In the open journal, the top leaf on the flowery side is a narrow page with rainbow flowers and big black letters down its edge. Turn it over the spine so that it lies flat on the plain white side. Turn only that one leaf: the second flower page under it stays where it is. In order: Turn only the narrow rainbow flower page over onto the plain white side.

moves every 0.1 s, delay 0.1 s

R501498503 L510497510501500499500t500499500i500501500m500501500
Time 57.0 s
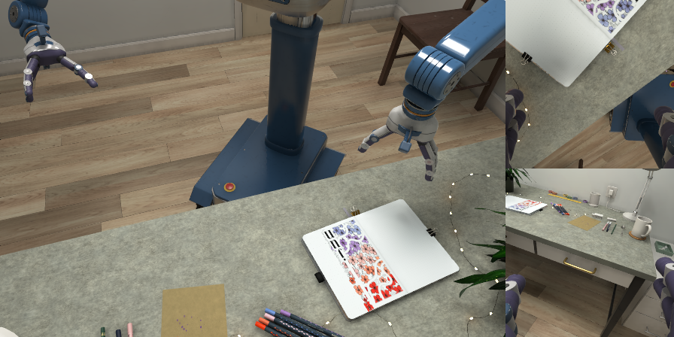C550 R389653442551533421422478441126t500425646i512574647m488574647e396571532 L583660395505600507412501547126t500575645i512426647m488426647e638587452

L506493504500502500500t500488500i500512500m500512500
L502500507501506499500
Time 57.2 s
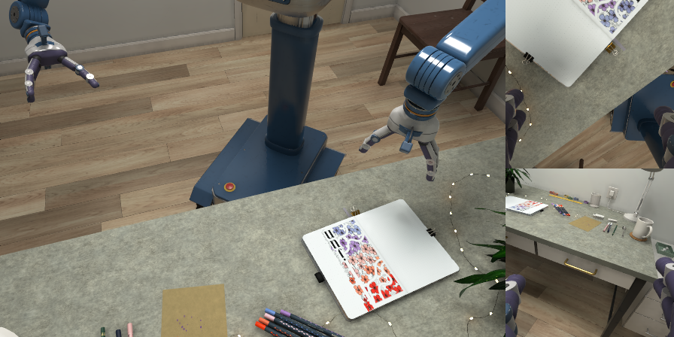C550 R389653443551533420422478441126t500425646i512574647m488574647e396571533 L583659393505600506413501549119t500569646i512433647m488433647e636577450

L499501503501511499500t500489500i500511500m500511500
L496503498502515498500t500493499i500510499m500510499
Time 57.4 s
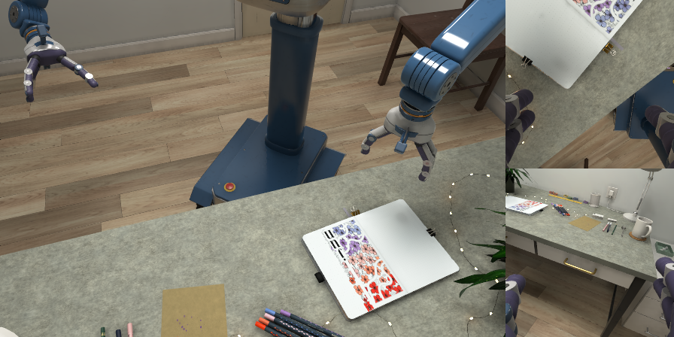C550 R388653443551533420422478441126t500425646i512574647m488574647e396571533 L581659393507600506416502555108t500563646i512438647m488438647e630568448

L493505496502517497500t500494500i500511500m500511500
L490505495502518496500t500494500i500511500m500511500
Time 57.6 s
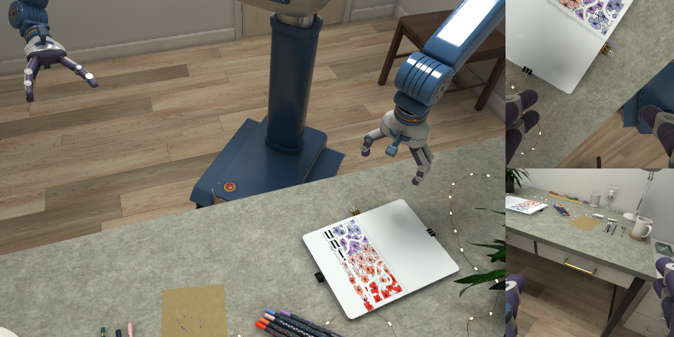C550 R389653443551533420422478441126t500425646i512574647m488574647e396571533 L579661390511599506426504567096t500559646i512446647m488446647e620558443

L490504495502518496500t500494500i500512500m500512500
L491503495501518496500t500493500i500512500m500512500
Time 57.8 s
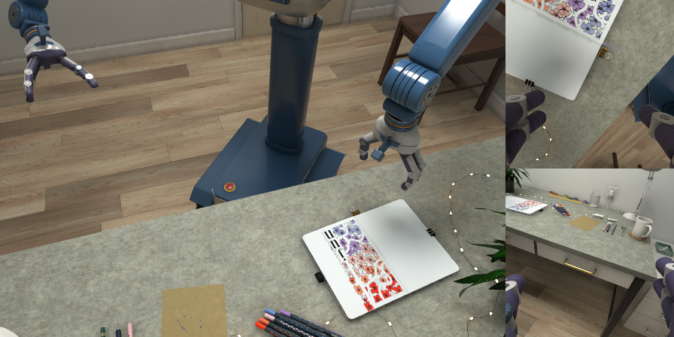C550 R388653443551533420422478441126t500425646i512574647m488574647e396571533 L575663388515599506436505577086t500555646i512452647m488452647e609552438

L492504495501518496500t500492500i500512500m500512500
L492504495501518496500t500492500i500505500m500505500
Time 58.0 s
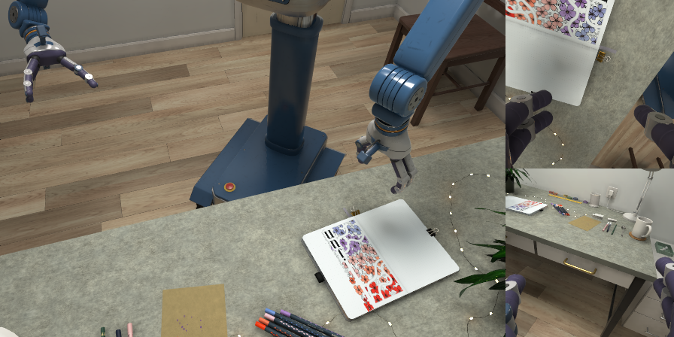C550 R388653443551533420422478441126t500425646i512574647m488574647e396571533 L574663387518598505445506583077t500552646i512458647m488458647e601550435

L491505494502518496500t500491500i500505500m500505500
L491505495502518496500t500491500
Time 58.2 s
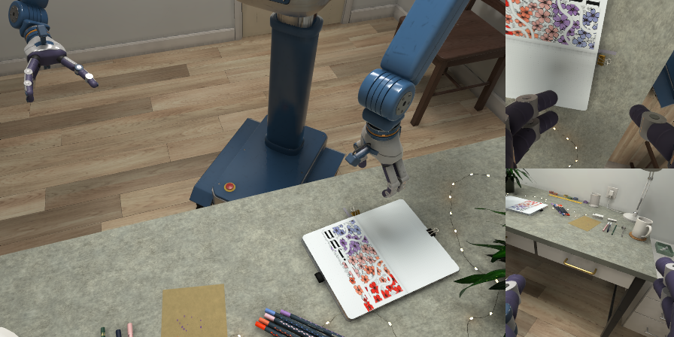C550 R389653443551533420422478441126t500425646i512574647m488574647e396571533 L570665384523597503461506592068t500546646i512461647m488461647e592548433

L492504495501517496500t500502500i500501500m500501500
L493504495501517496500t500494499i500508499m500508499
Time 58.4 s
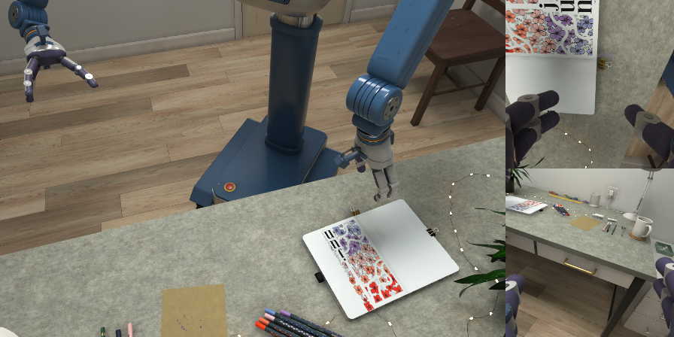C550 R388653443551533420422478441126t500425646i512574647m488574647e396571533 L569666383525597502470506595064t500543646i512462647m488462647e586548431

L493505495501518496500t500496500i500501500m500501500
L493506496502518496500t500490499i500506499m500506499
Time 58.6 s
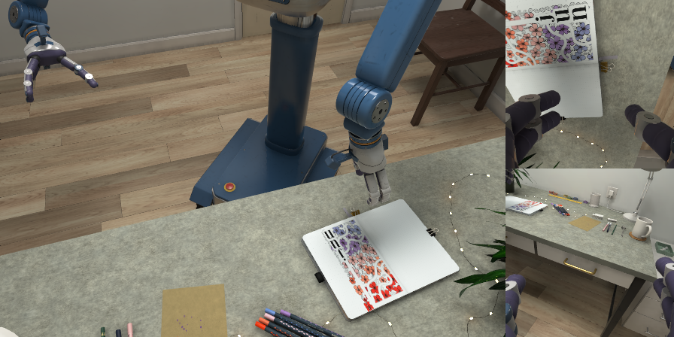C550 R389653443551533420422478441126t500425646i512574647m488574647e396571533 L566668381529596498487506599058t500540645i512465646m488465646e580548430

L493506496502518495500t500498500i500497500m500497500
L493505495501518495500
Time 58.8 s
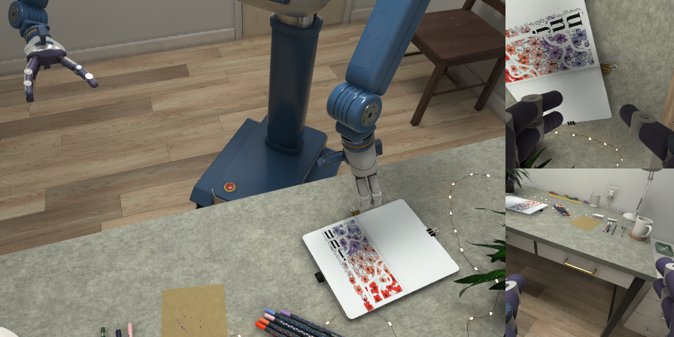C550 R389653443551533420422478441126t500425646i512574647m488574647e396571533 L564669379532595496501504600055t500538645i512465646m488465646e574549429

L494505496501518496500
L495505496502518496500t500501500
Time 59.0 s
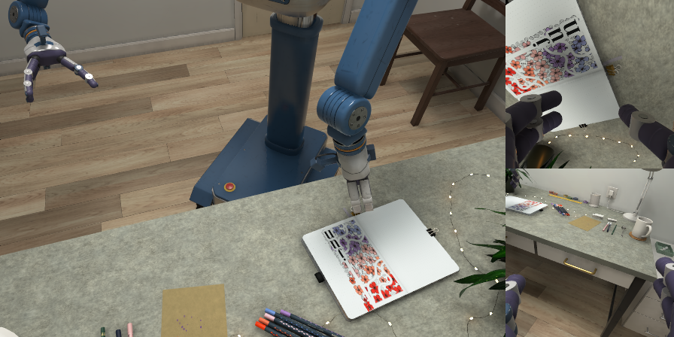C550 R388653443551533420422478441126t500425646i512574647m488574647e396571533 L562671378534594492515503599059t500539645i512463646m488463646e569550429

L495506497502517496500
L495506497501517496500
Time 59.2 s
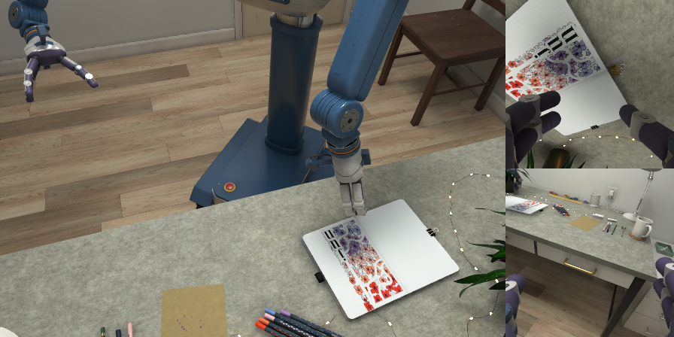C550 R389653443551533420422478441126t500425646i512574647m488574647e396571533 L561672377536593490525501597059t500539645i512463646m488463646e566551428

L495506497501518495500
L495506497501518495500
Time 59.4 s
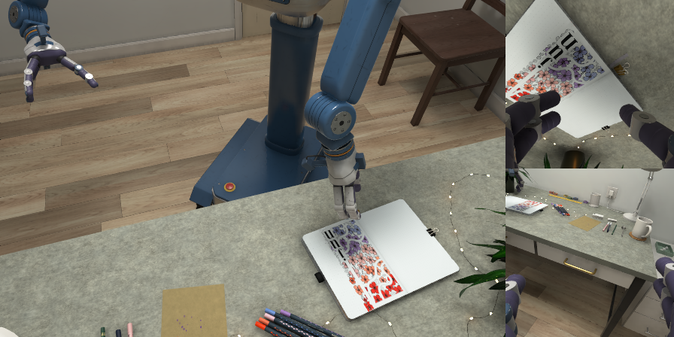C550 R389653443551533420422478441126t500425646i512574647m488574647e396571533 L559674375538591485541498591059t500539645i512463646m488463646e562552428

L495506497501518496500
L496506497502518496500
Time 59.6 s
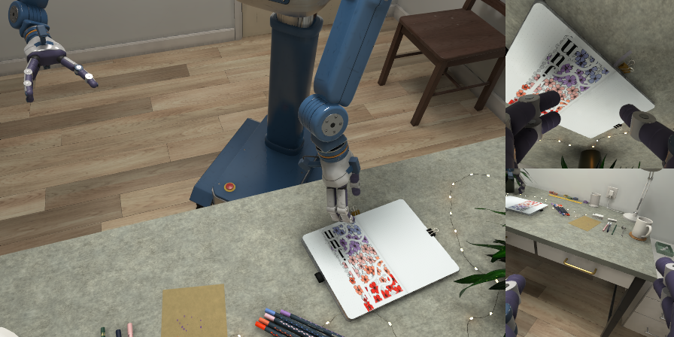C550 R388653443551533420422478441126t500425646i512574647m488574647e396571533 L557675374538591481553495585059t500539645i512463646m488463646e559553428

L497507498502518495500
L497507498501518495500
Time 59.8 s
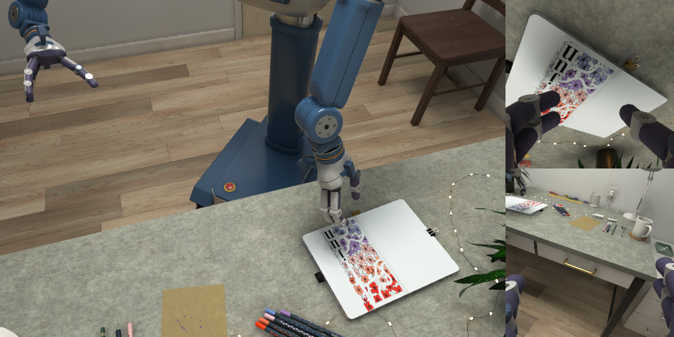C550 R389653443551533420422478441126t500425646i512574647m488574647e396571533 L556677373539589478564492577059t500539645i512463646m488463646e557554427

L497507498501518496500
L497507499502518496500
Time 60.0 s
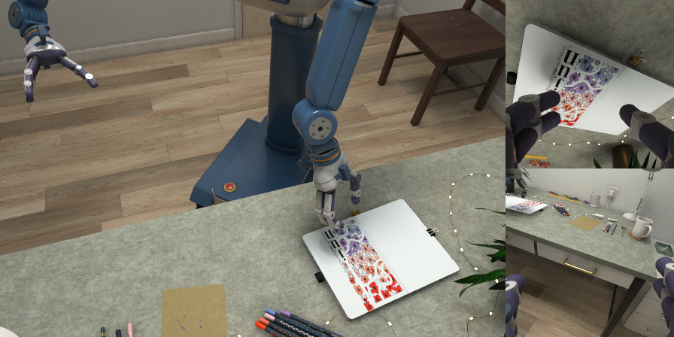C550 R388653443551533420422478441126t500425646i512574647m488574647e396571533 L555678372538589474571490570059t500539645i512463646m488463646e555555427

L498506500501516496500
L498505500501514496500
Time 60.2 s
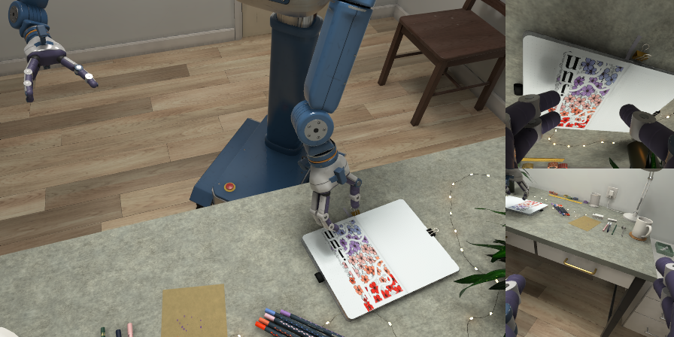C550 R389653443551533420422478441126t500425646i512574647m488574647e396571533 L553680371537588470580486558059t500539645i512463646m488463646e554556427

L500504501501511497500
L501503501500508498500
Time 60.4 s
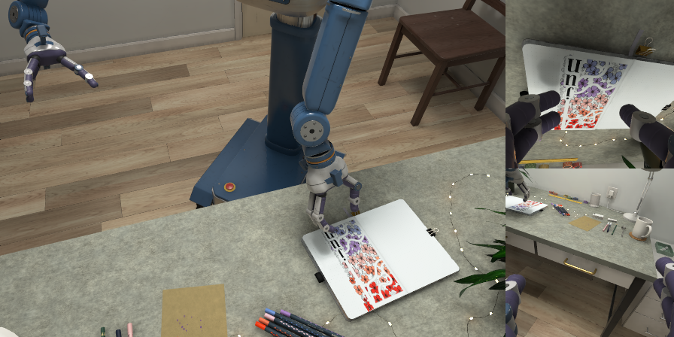C550 R388653443551533420422478441126t500425646i512574647m488574647e396571533 L553681371536587468584484551059t500539645i512463646m488463646e553557427

L502502502500505499500
hold
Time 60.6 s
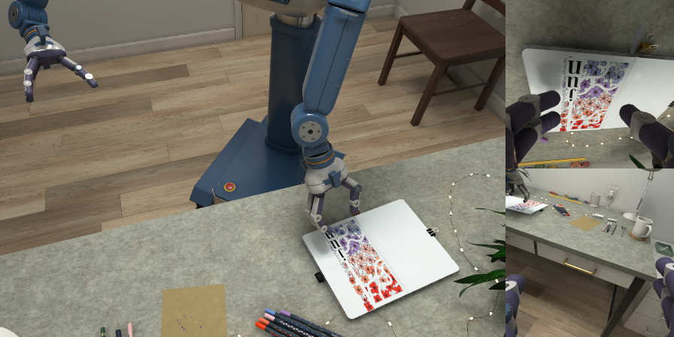C550 R389653443551533420422478441126t500425646i512574647m488574647e396571533 L553682371536587467586483549059t500539645i512463646m488463646e552558427

hold
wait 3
L504498503
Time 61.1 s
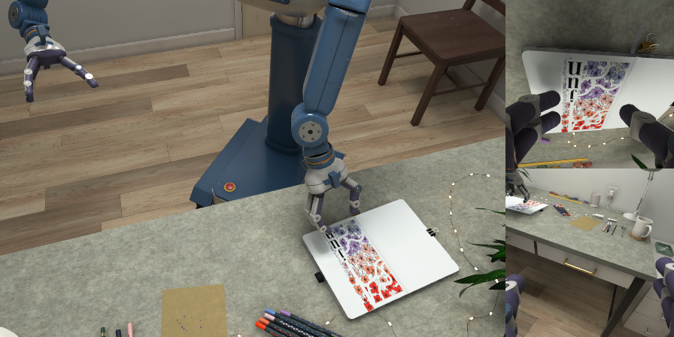C550 R389653443551533420422478441126t500425646i512574647m488574647e396571533 L553682371536587467586483549059t500539645i512463646m488463646e553558427

hold
hold
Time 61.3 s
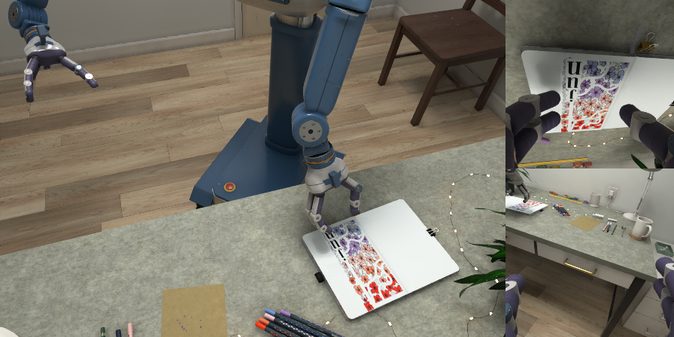C550 R389653443551533420422478441126t500425646i512574647m488574647e396571533 L553681371536587467586483549059t500539645i512463646m488463646e553557427

L503500502
L505506503500501499500
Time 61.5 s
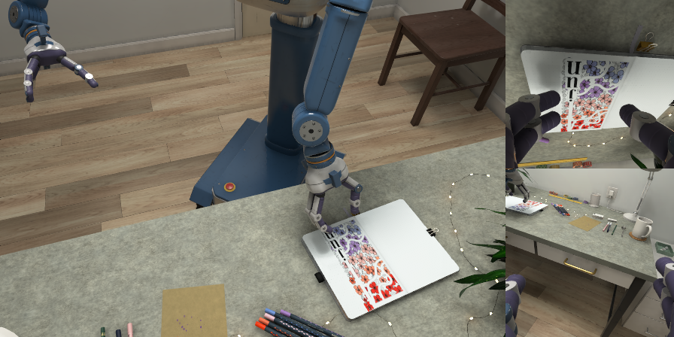C550 R389653443551533420422478441126t500425646i512574647m488574647e396571533 L553682371536587467586483549059t500539645i512463646m488463646e553557427

L508513504
L508517504500501500500
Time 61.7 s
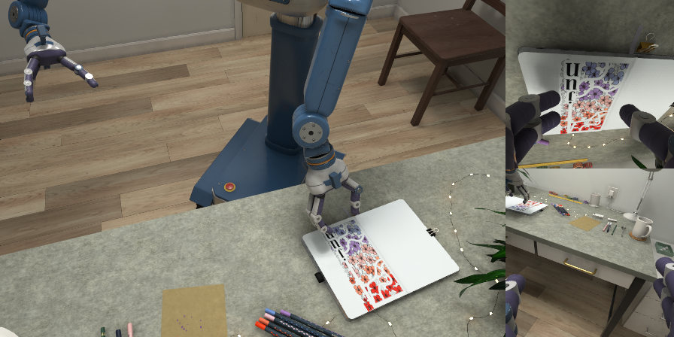C550 R388653443551533420422478441126t500425646i512574647m488574647e396571533 L554684371536587467586483548059t500539645i512463646m488463646e553560426

L507518504500501500500
L505514504
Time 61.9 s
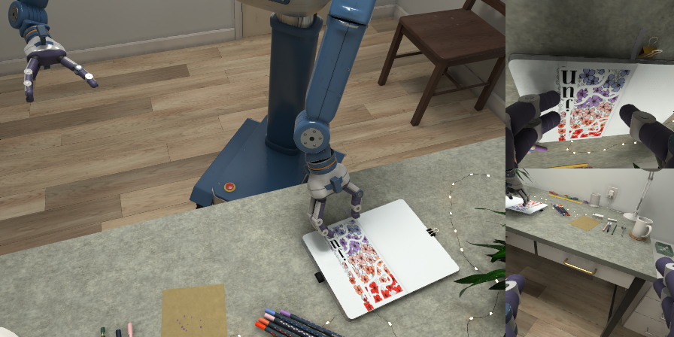C550 R389653443551533420422478441126t500425646i512574647m488574647e396571533 L555688371536587467586483547059t500539645i512463646m488463646e553563424

L503510504
L502507503
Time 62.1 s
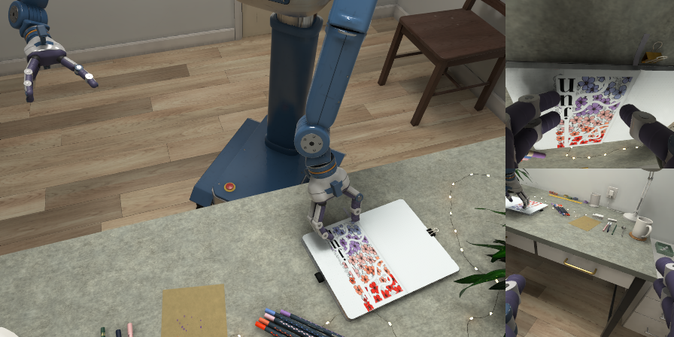C550 R389653443551533420422478441126t500425646i512574647m488574647e396571533 L555691372536587467586483547059t500539645i512463646m488463646e552565424

L503505503
hold
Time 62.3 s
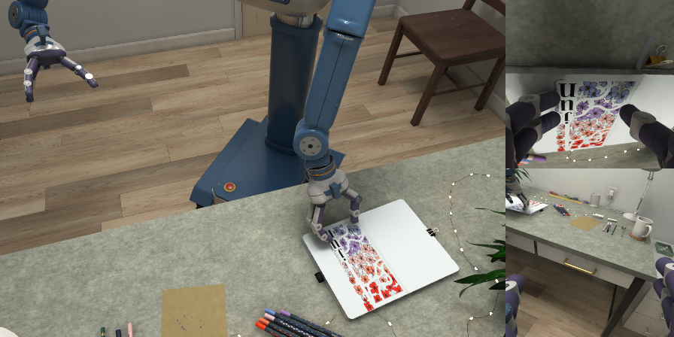C550 R388653443551533420422478441126t500425646i512574647m488574647e396571533 L555692371536587467586483547059t500539645i512463646m488463646e552566423

hold
L505500504500500499500
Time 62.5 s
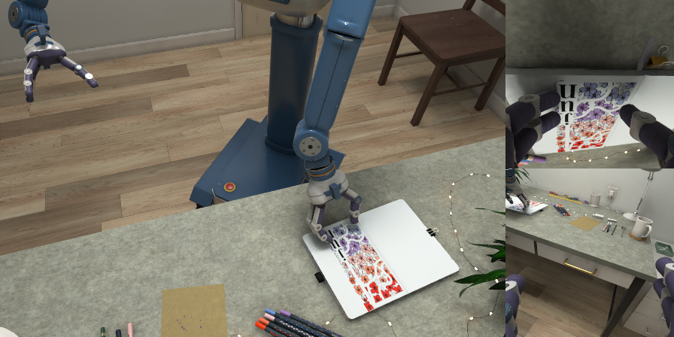C550 R389653443551533420422478441126t500425646i512574647m488574647e396571533 L555692371535587467587483547059t500539645i512463646m488463646e552566423

L507500504
L508500505i500500501
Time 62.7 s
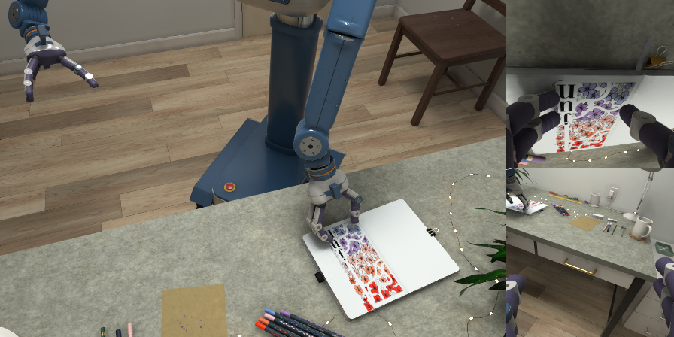C550 R388653443551533420422478441126t500425646i512574647m488574647e396571533 L556692372536587467586483547060t500539645i512462646m488463646e553566423

L509501505
L510501505500500499500
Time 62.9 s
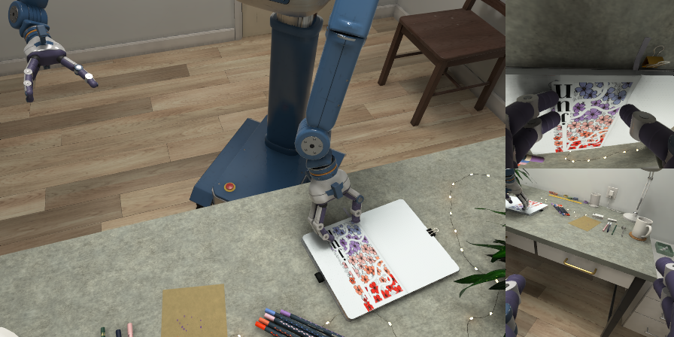C550 R388653443551533420422478441126t500425646i512574647m488574647e396571533 L557692372535587467587483547061t500539645i512459647m488463646e554565423

L511501505i500503501
L510498505
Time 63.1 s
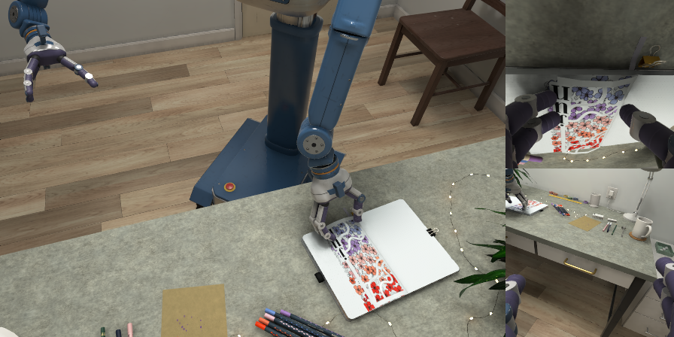C550 R388653443551533420422478441126t500425646i512574647m488574647e396571533 L558692373535587467587483547061t500539645i512459647m488463646e555565423

L508496505i500505500
L507492504
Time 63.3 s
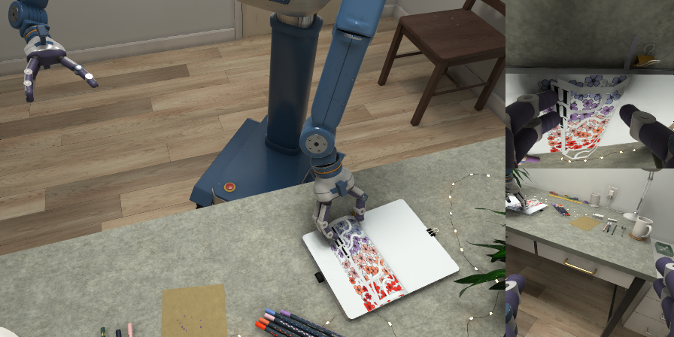C550 R389653443551533420422478441126t500425646i512574647m488574647e396571533 L559692373536587467587483547060t500539645i512462647m488463646e556564423

L505490504i500501499
L505489504
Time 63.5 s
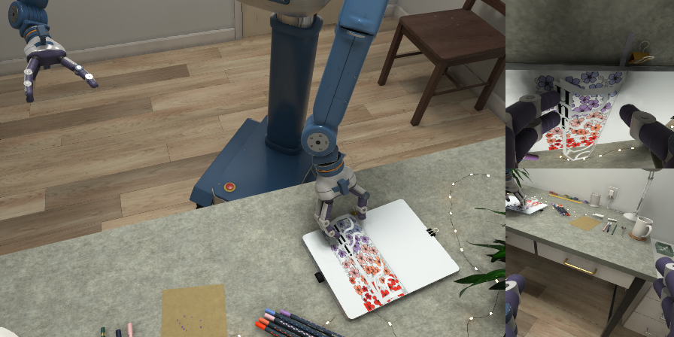C550 R389653443551533420422478441126t500425646i512574647m488574647e396571533 L559689373536587467587482547059t500539645i512463647m488463646e557563423

L505489504i500499500
L505493503
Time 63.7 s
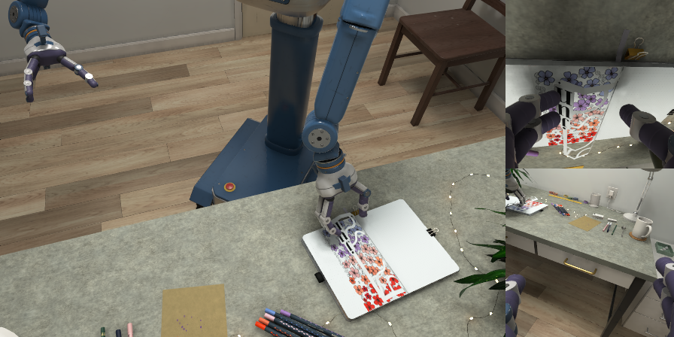C550 R388653443551533420422478441126t500425646i512574647m488574647e396571533 L560687374536587467587482547059t500539645i512463646m488463646e558561424

hold
hold
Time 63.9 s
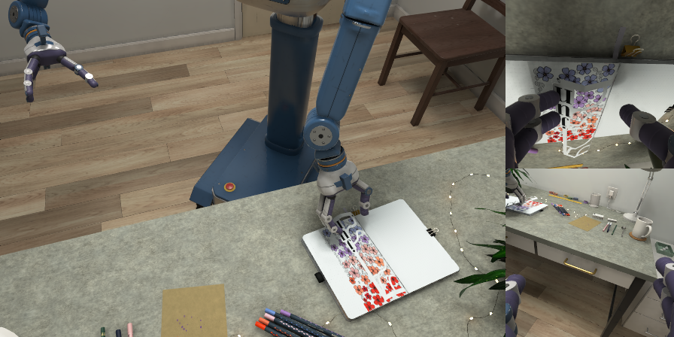C550 R389653443551533420422478441126t500425646i512574647m488574647e396571533 L560687373536587467586482547059t500539645i512462647m488463646e559560424

hold
hold
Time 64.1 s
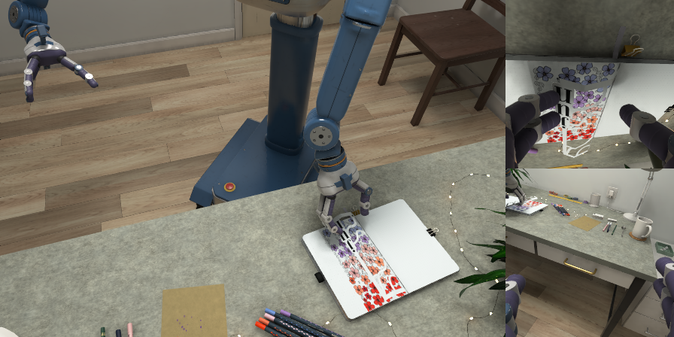C550 R388653443551533420422478441126t500425646i512574647m488574647e396571533 L560687373536587467586482547059t500539645i512462647m488463646e559560424

hold
hold
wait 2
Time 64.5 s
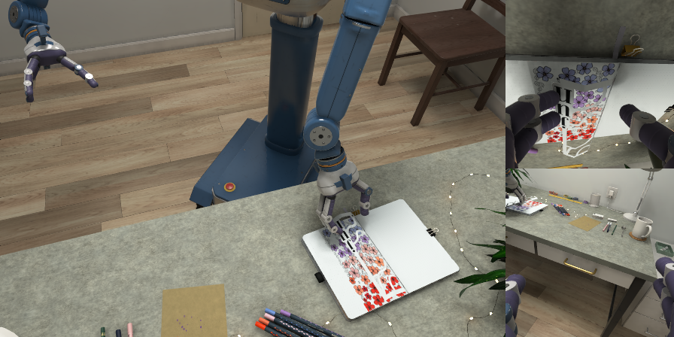C550 R388653443551533420422478441126t500425646i512574647m488574647e396571533 L560687373536587467586482547059t500539645i512462647m488463646e559560424

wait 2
L505493504
L507486505
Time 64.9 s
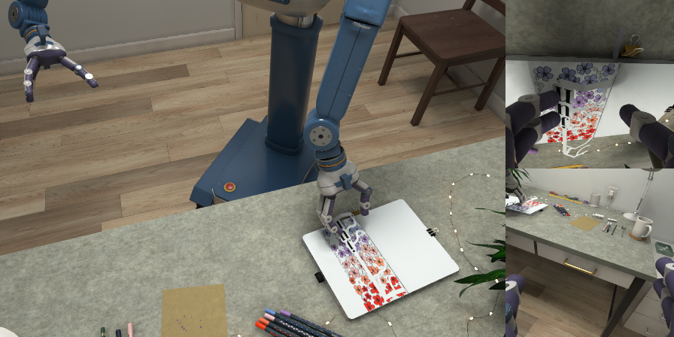C550 R388653443551533420422478441126t500425646i512574647m488574647e396571533 L560686374536587467587482547059t500539645i512462647m488463646e559560424

L511482506
L515480507499500501500
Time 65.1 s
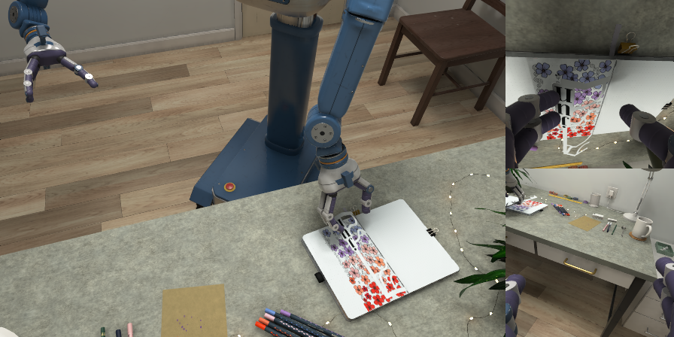C550 R388653443551533420422478441126t500425646i512574647m488574647e396571533 L561683374536587467587482547059t500539645i512462647m488463646e562556425

L519481509498500503500
L523483510498499503500
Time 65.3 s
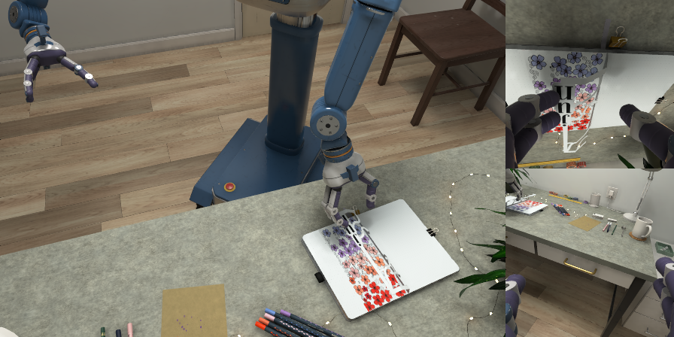C550 R388653443551533420422478441126t500425646i512574647m488574647e396571533 L564679375534587466587484547059t500539645i512462647m488463646e571553427

L527486511499499503500
L529489513499500504500
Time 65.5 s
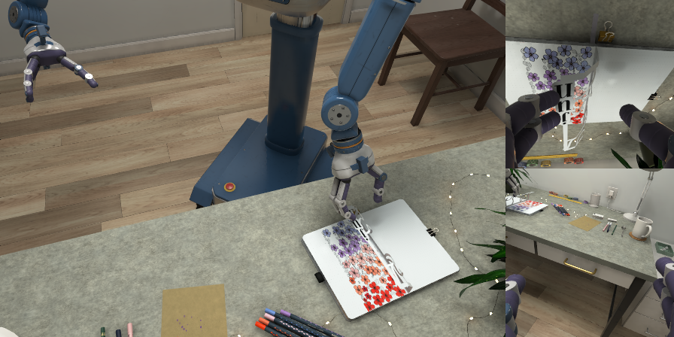C550 R388653443551533420422478441126t500425646i512574647m488574647e396571533 L568676377532588465587487547059t500539645i512462647m488463646e582551429

L531493514498500504500
L533497514498499503500
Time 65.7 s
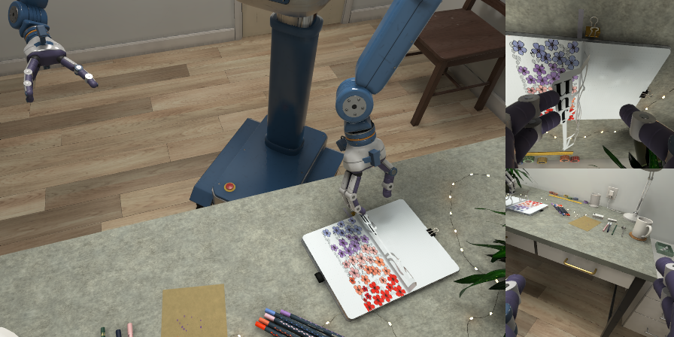C550 R388653443551533421422478441126t500425646i512574647m488574647e396571533 L573674379528589463588491546059t500539645i512462647m488463646e598554432

L532500514499499502500
L529502513500499502500
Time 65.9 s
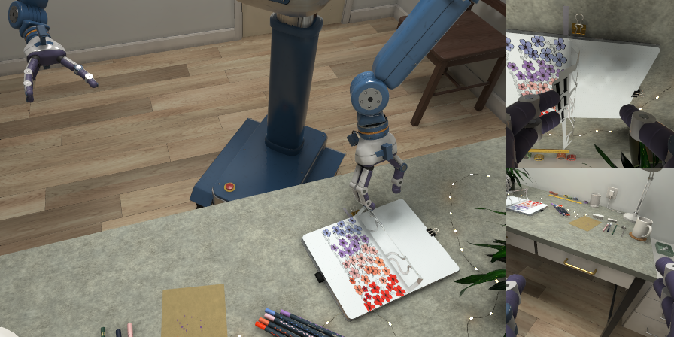C550 R389653443551533421422478441126t500425646i512574647m488574647e396571533 L580673382525589462588495547059t500539645i512462647m488463646e613560436

L525503512500499501500
L521503510499498500500
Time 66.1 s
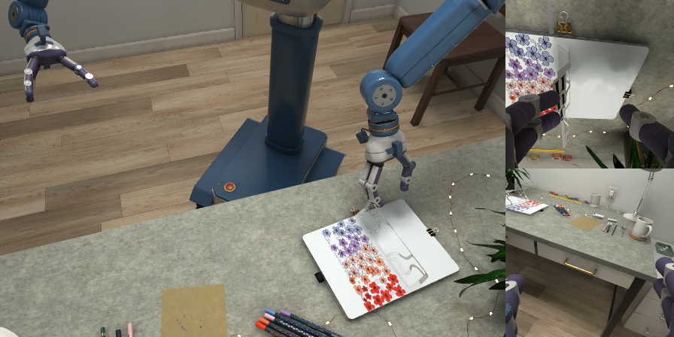C550 R389653443551533421422478441126t500425646i512574647m488574647e396571533 L583674383524589462588496547059t500539645i512462647m488463646e625570441

L516501508
hold
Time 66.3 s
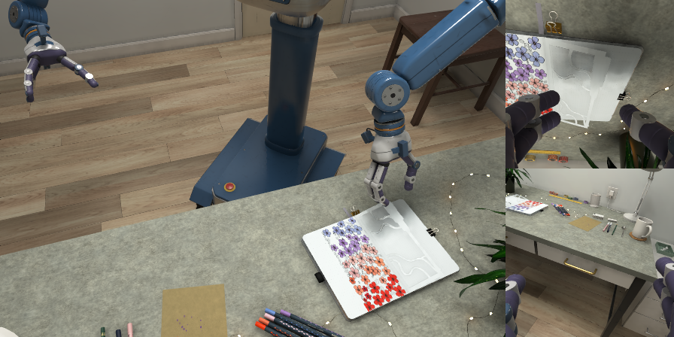C550 R389653443551533421422478441126t500425646i512574647m488574647e396571533 L585676384524589461588497548059t500539645i512462647m488463646e629575443

L508497505500500500500
hold
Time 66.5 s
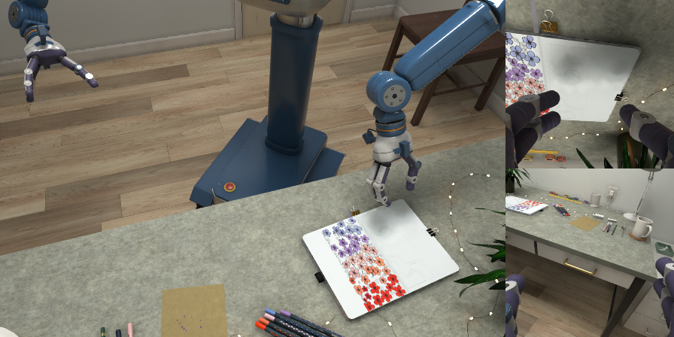C550 R388653443551533420422478441126t500425646i512574647m488574647e396571533 L586676384525589461588497548059t500539645i512462647m488463646e629575444

hold
hold
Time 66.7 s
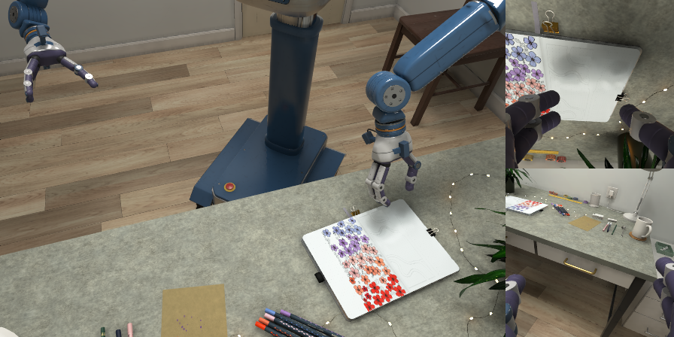C550 R389653443551533420422478441126t500425646i512574647m488574647e396571533 L586676384524589461588497548059t500539645i512462647m488463646e630575444

hold
L509496506
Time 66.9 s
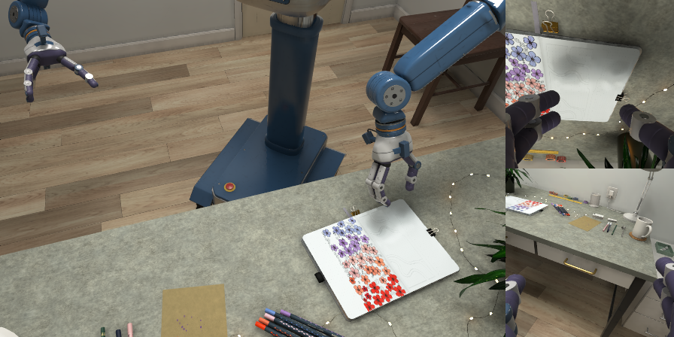C550 R389653443551533420422478441126t500425646i512574647m488574647e396571533 L586676384524589461588497548059t500539645i512462647m488463646e630575444

hold
hold
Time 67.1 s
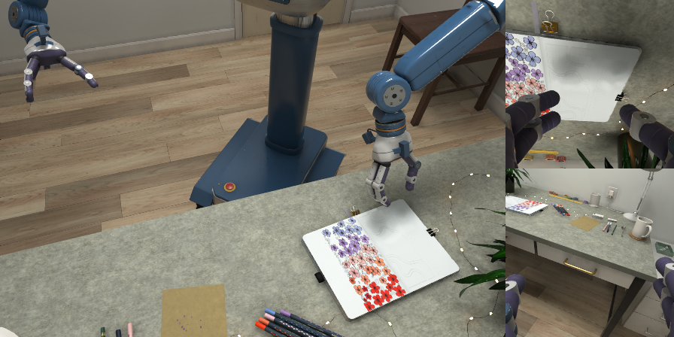C550 R388653443551533420422478441126t500425646i512574647m488574647e396571533 L586676384524589461588497548059t500539645i512462647m488463646e630576444

hold
L507487505t500512500i500488500m500488500
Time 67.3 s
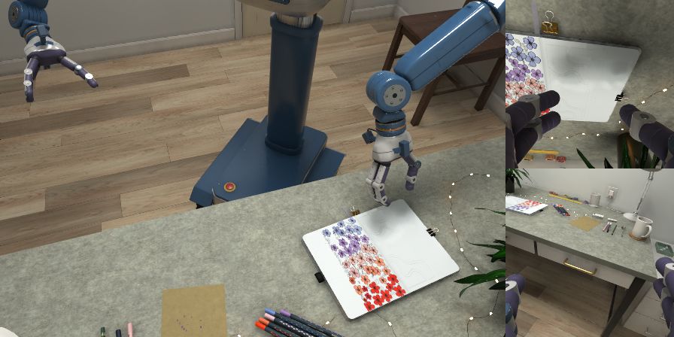C550 R389653443551533420422478441126t500425646i512574647m488574647e396571533 L586676385524589461588497548059t500539645i512462647m488463646e630576444

L504476504t500524500i500476500m500476500
L500464501t500534500i500466500m500466500
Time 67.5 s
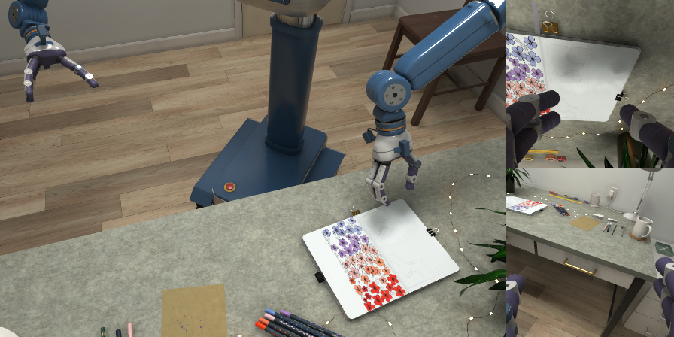C550 R388653443551533420422478441126t500425646i512574647m488574647e396571533 L585673384524589461588497548070t500544646i512457647m488458647e631576446

L496458499t500527500m500474500
L490461498t500514500i500485499
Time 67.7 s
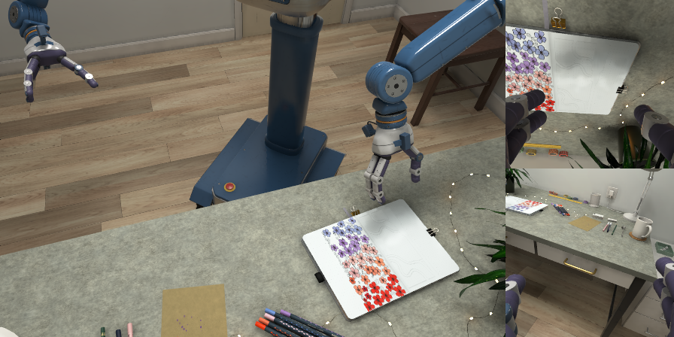C550 R389653443551533420422478441126t500425646i512574647m488574647e396571533 L582663383524589461588497548123t500571646i512431647m488431647e629569446

L488470498501500500500t500505499m500495499
L489479497m500498500
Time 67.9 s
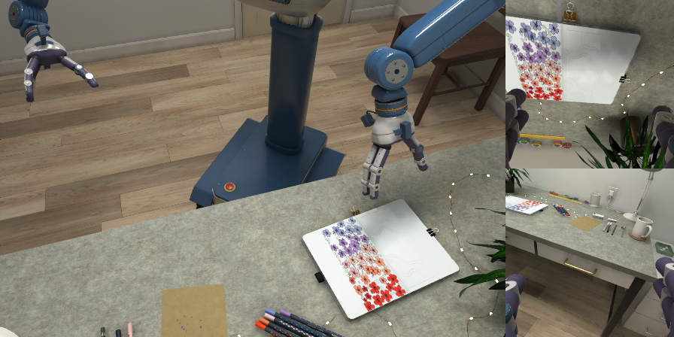C550 R389653443551533420422478441126t500425646i512574647m488574647e396571533 L578656382524589461588497548126t500575646i512426647m488427647e622557445

L492487498t500501499m500499500
L499493500
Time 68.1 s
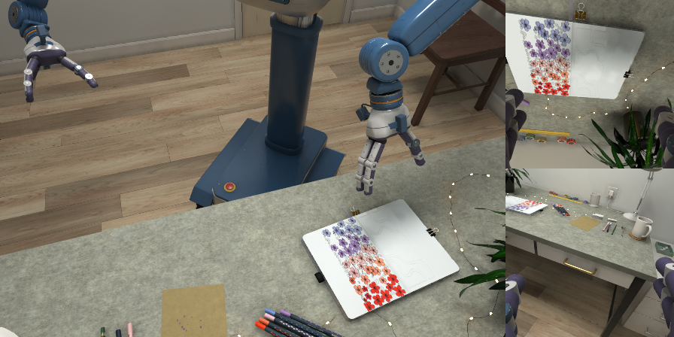C550 R388653443551533420422478441126t500425646i512574647m488574647e396571533 L575653380524589461588497548126t500575646i512426647m488426646e615550444

hold
L506499503
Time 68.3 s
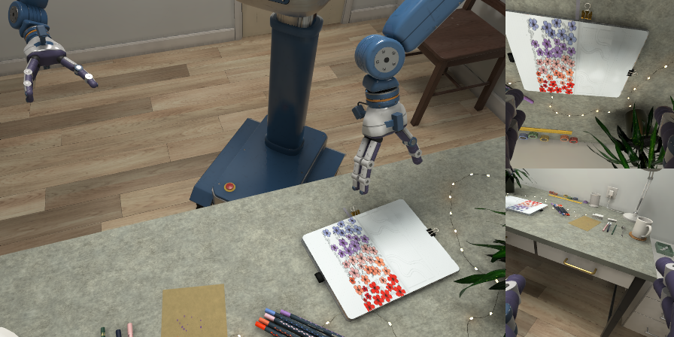C550 R388653443551533420422478441126t500425646i512574647m488574647e396571533 L574653380524589462588497548126t500575645i512426647m488426647e614549444

hold
L505499504500500500500
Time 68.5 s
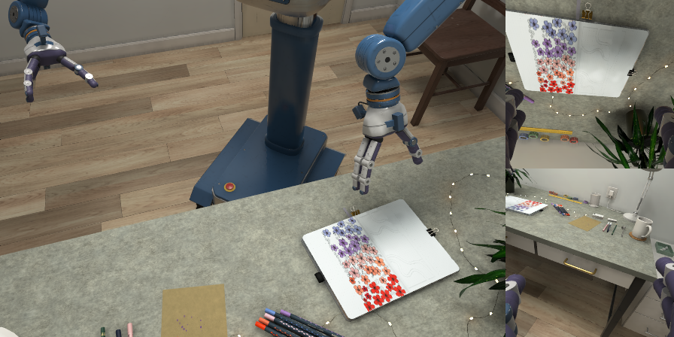C550 R389653443551533420422478441126t500425646i512574647m488574647e396571533 L574653380524589461588497548126t500575645i512426647m488426647e614549444

hold
hold
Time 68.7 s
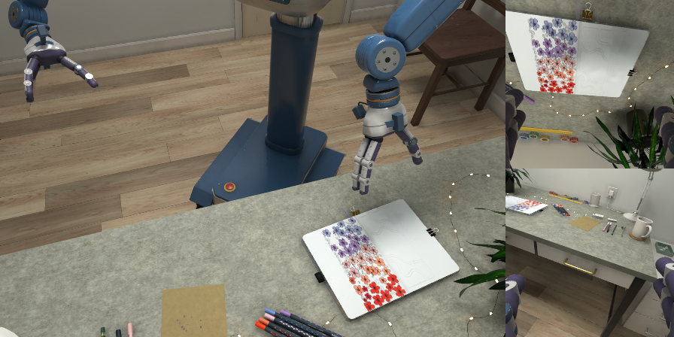C550 R388653443551533420422478441126t500425646i512574647m488574647e396571533 L574653380524589461588497547126t500575645i512426647m488426647e614550444

hold
hold
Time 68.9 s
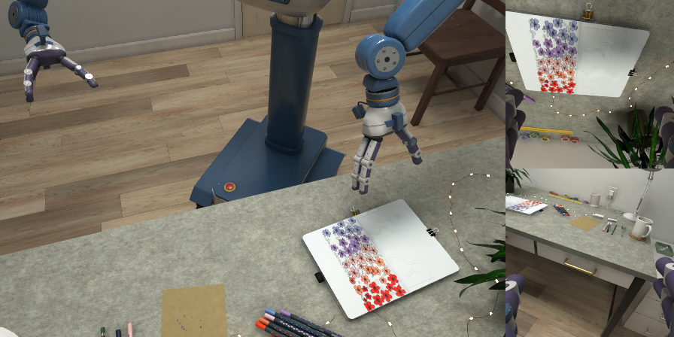C550 R389653443551533420422478441126t500425646i512574647m488574647e396571533 L574653380524589461588497547126t500575645i512426647m488426647e614550444

hold
hold
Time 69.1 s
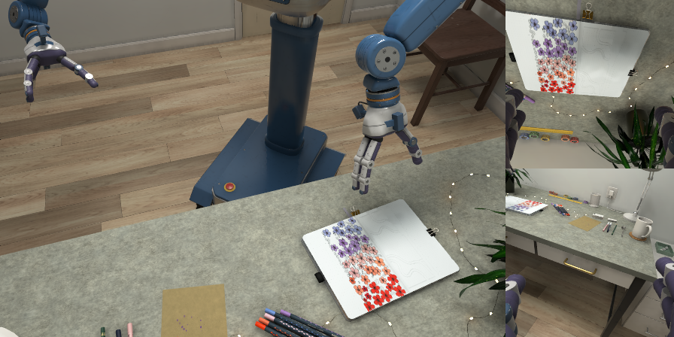C550 R389653443551533420422478441126t500425646i512574647m488574647e396571533 L574653380524589461588497547126t500575645i512426647m488426647e614550444

hold
hold
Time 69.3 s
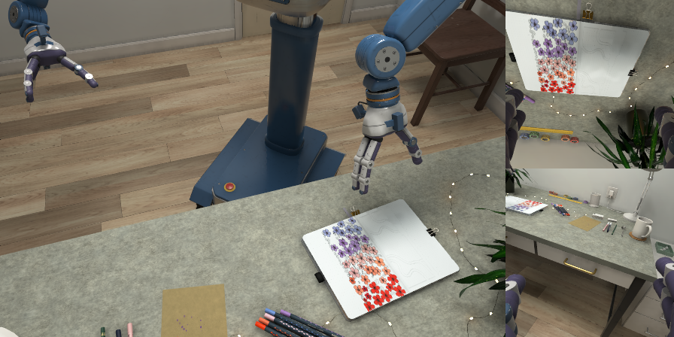C550 R388653443551533420422478441126t500425646i512574647m488574647e396571533 L574653380524589461588497547126t500575645i512426647m488426647e614550444

hold
hold
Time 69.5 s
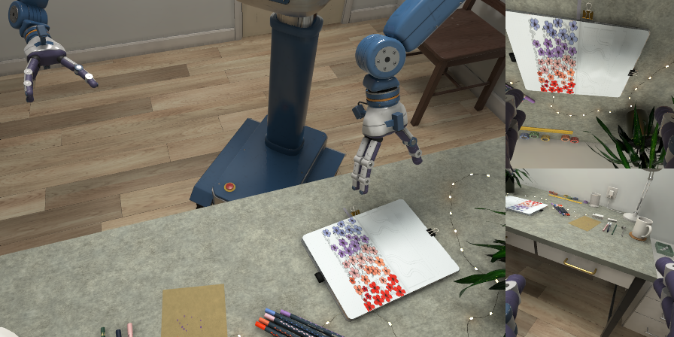C550 R389653443551533420422478441126t500425646i512574647m488574647e396571533 L574653380524589461588497547126t500575645i512426647m488426647e614550444

hold
hold
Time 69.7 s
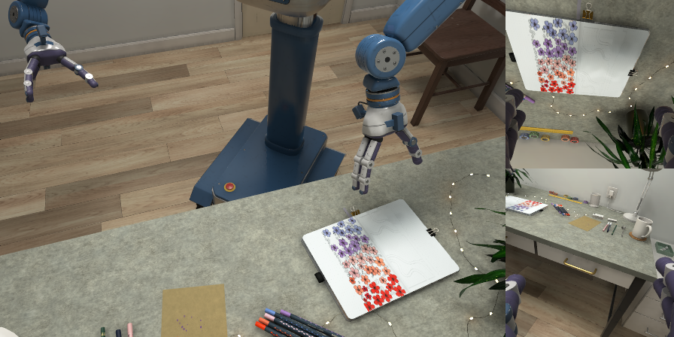C550 R389653443551533420422478441126t500425646i512574647m488574647e396571533 L574653380524589461588497547126t500575645i512426647m488426647e614550444

done
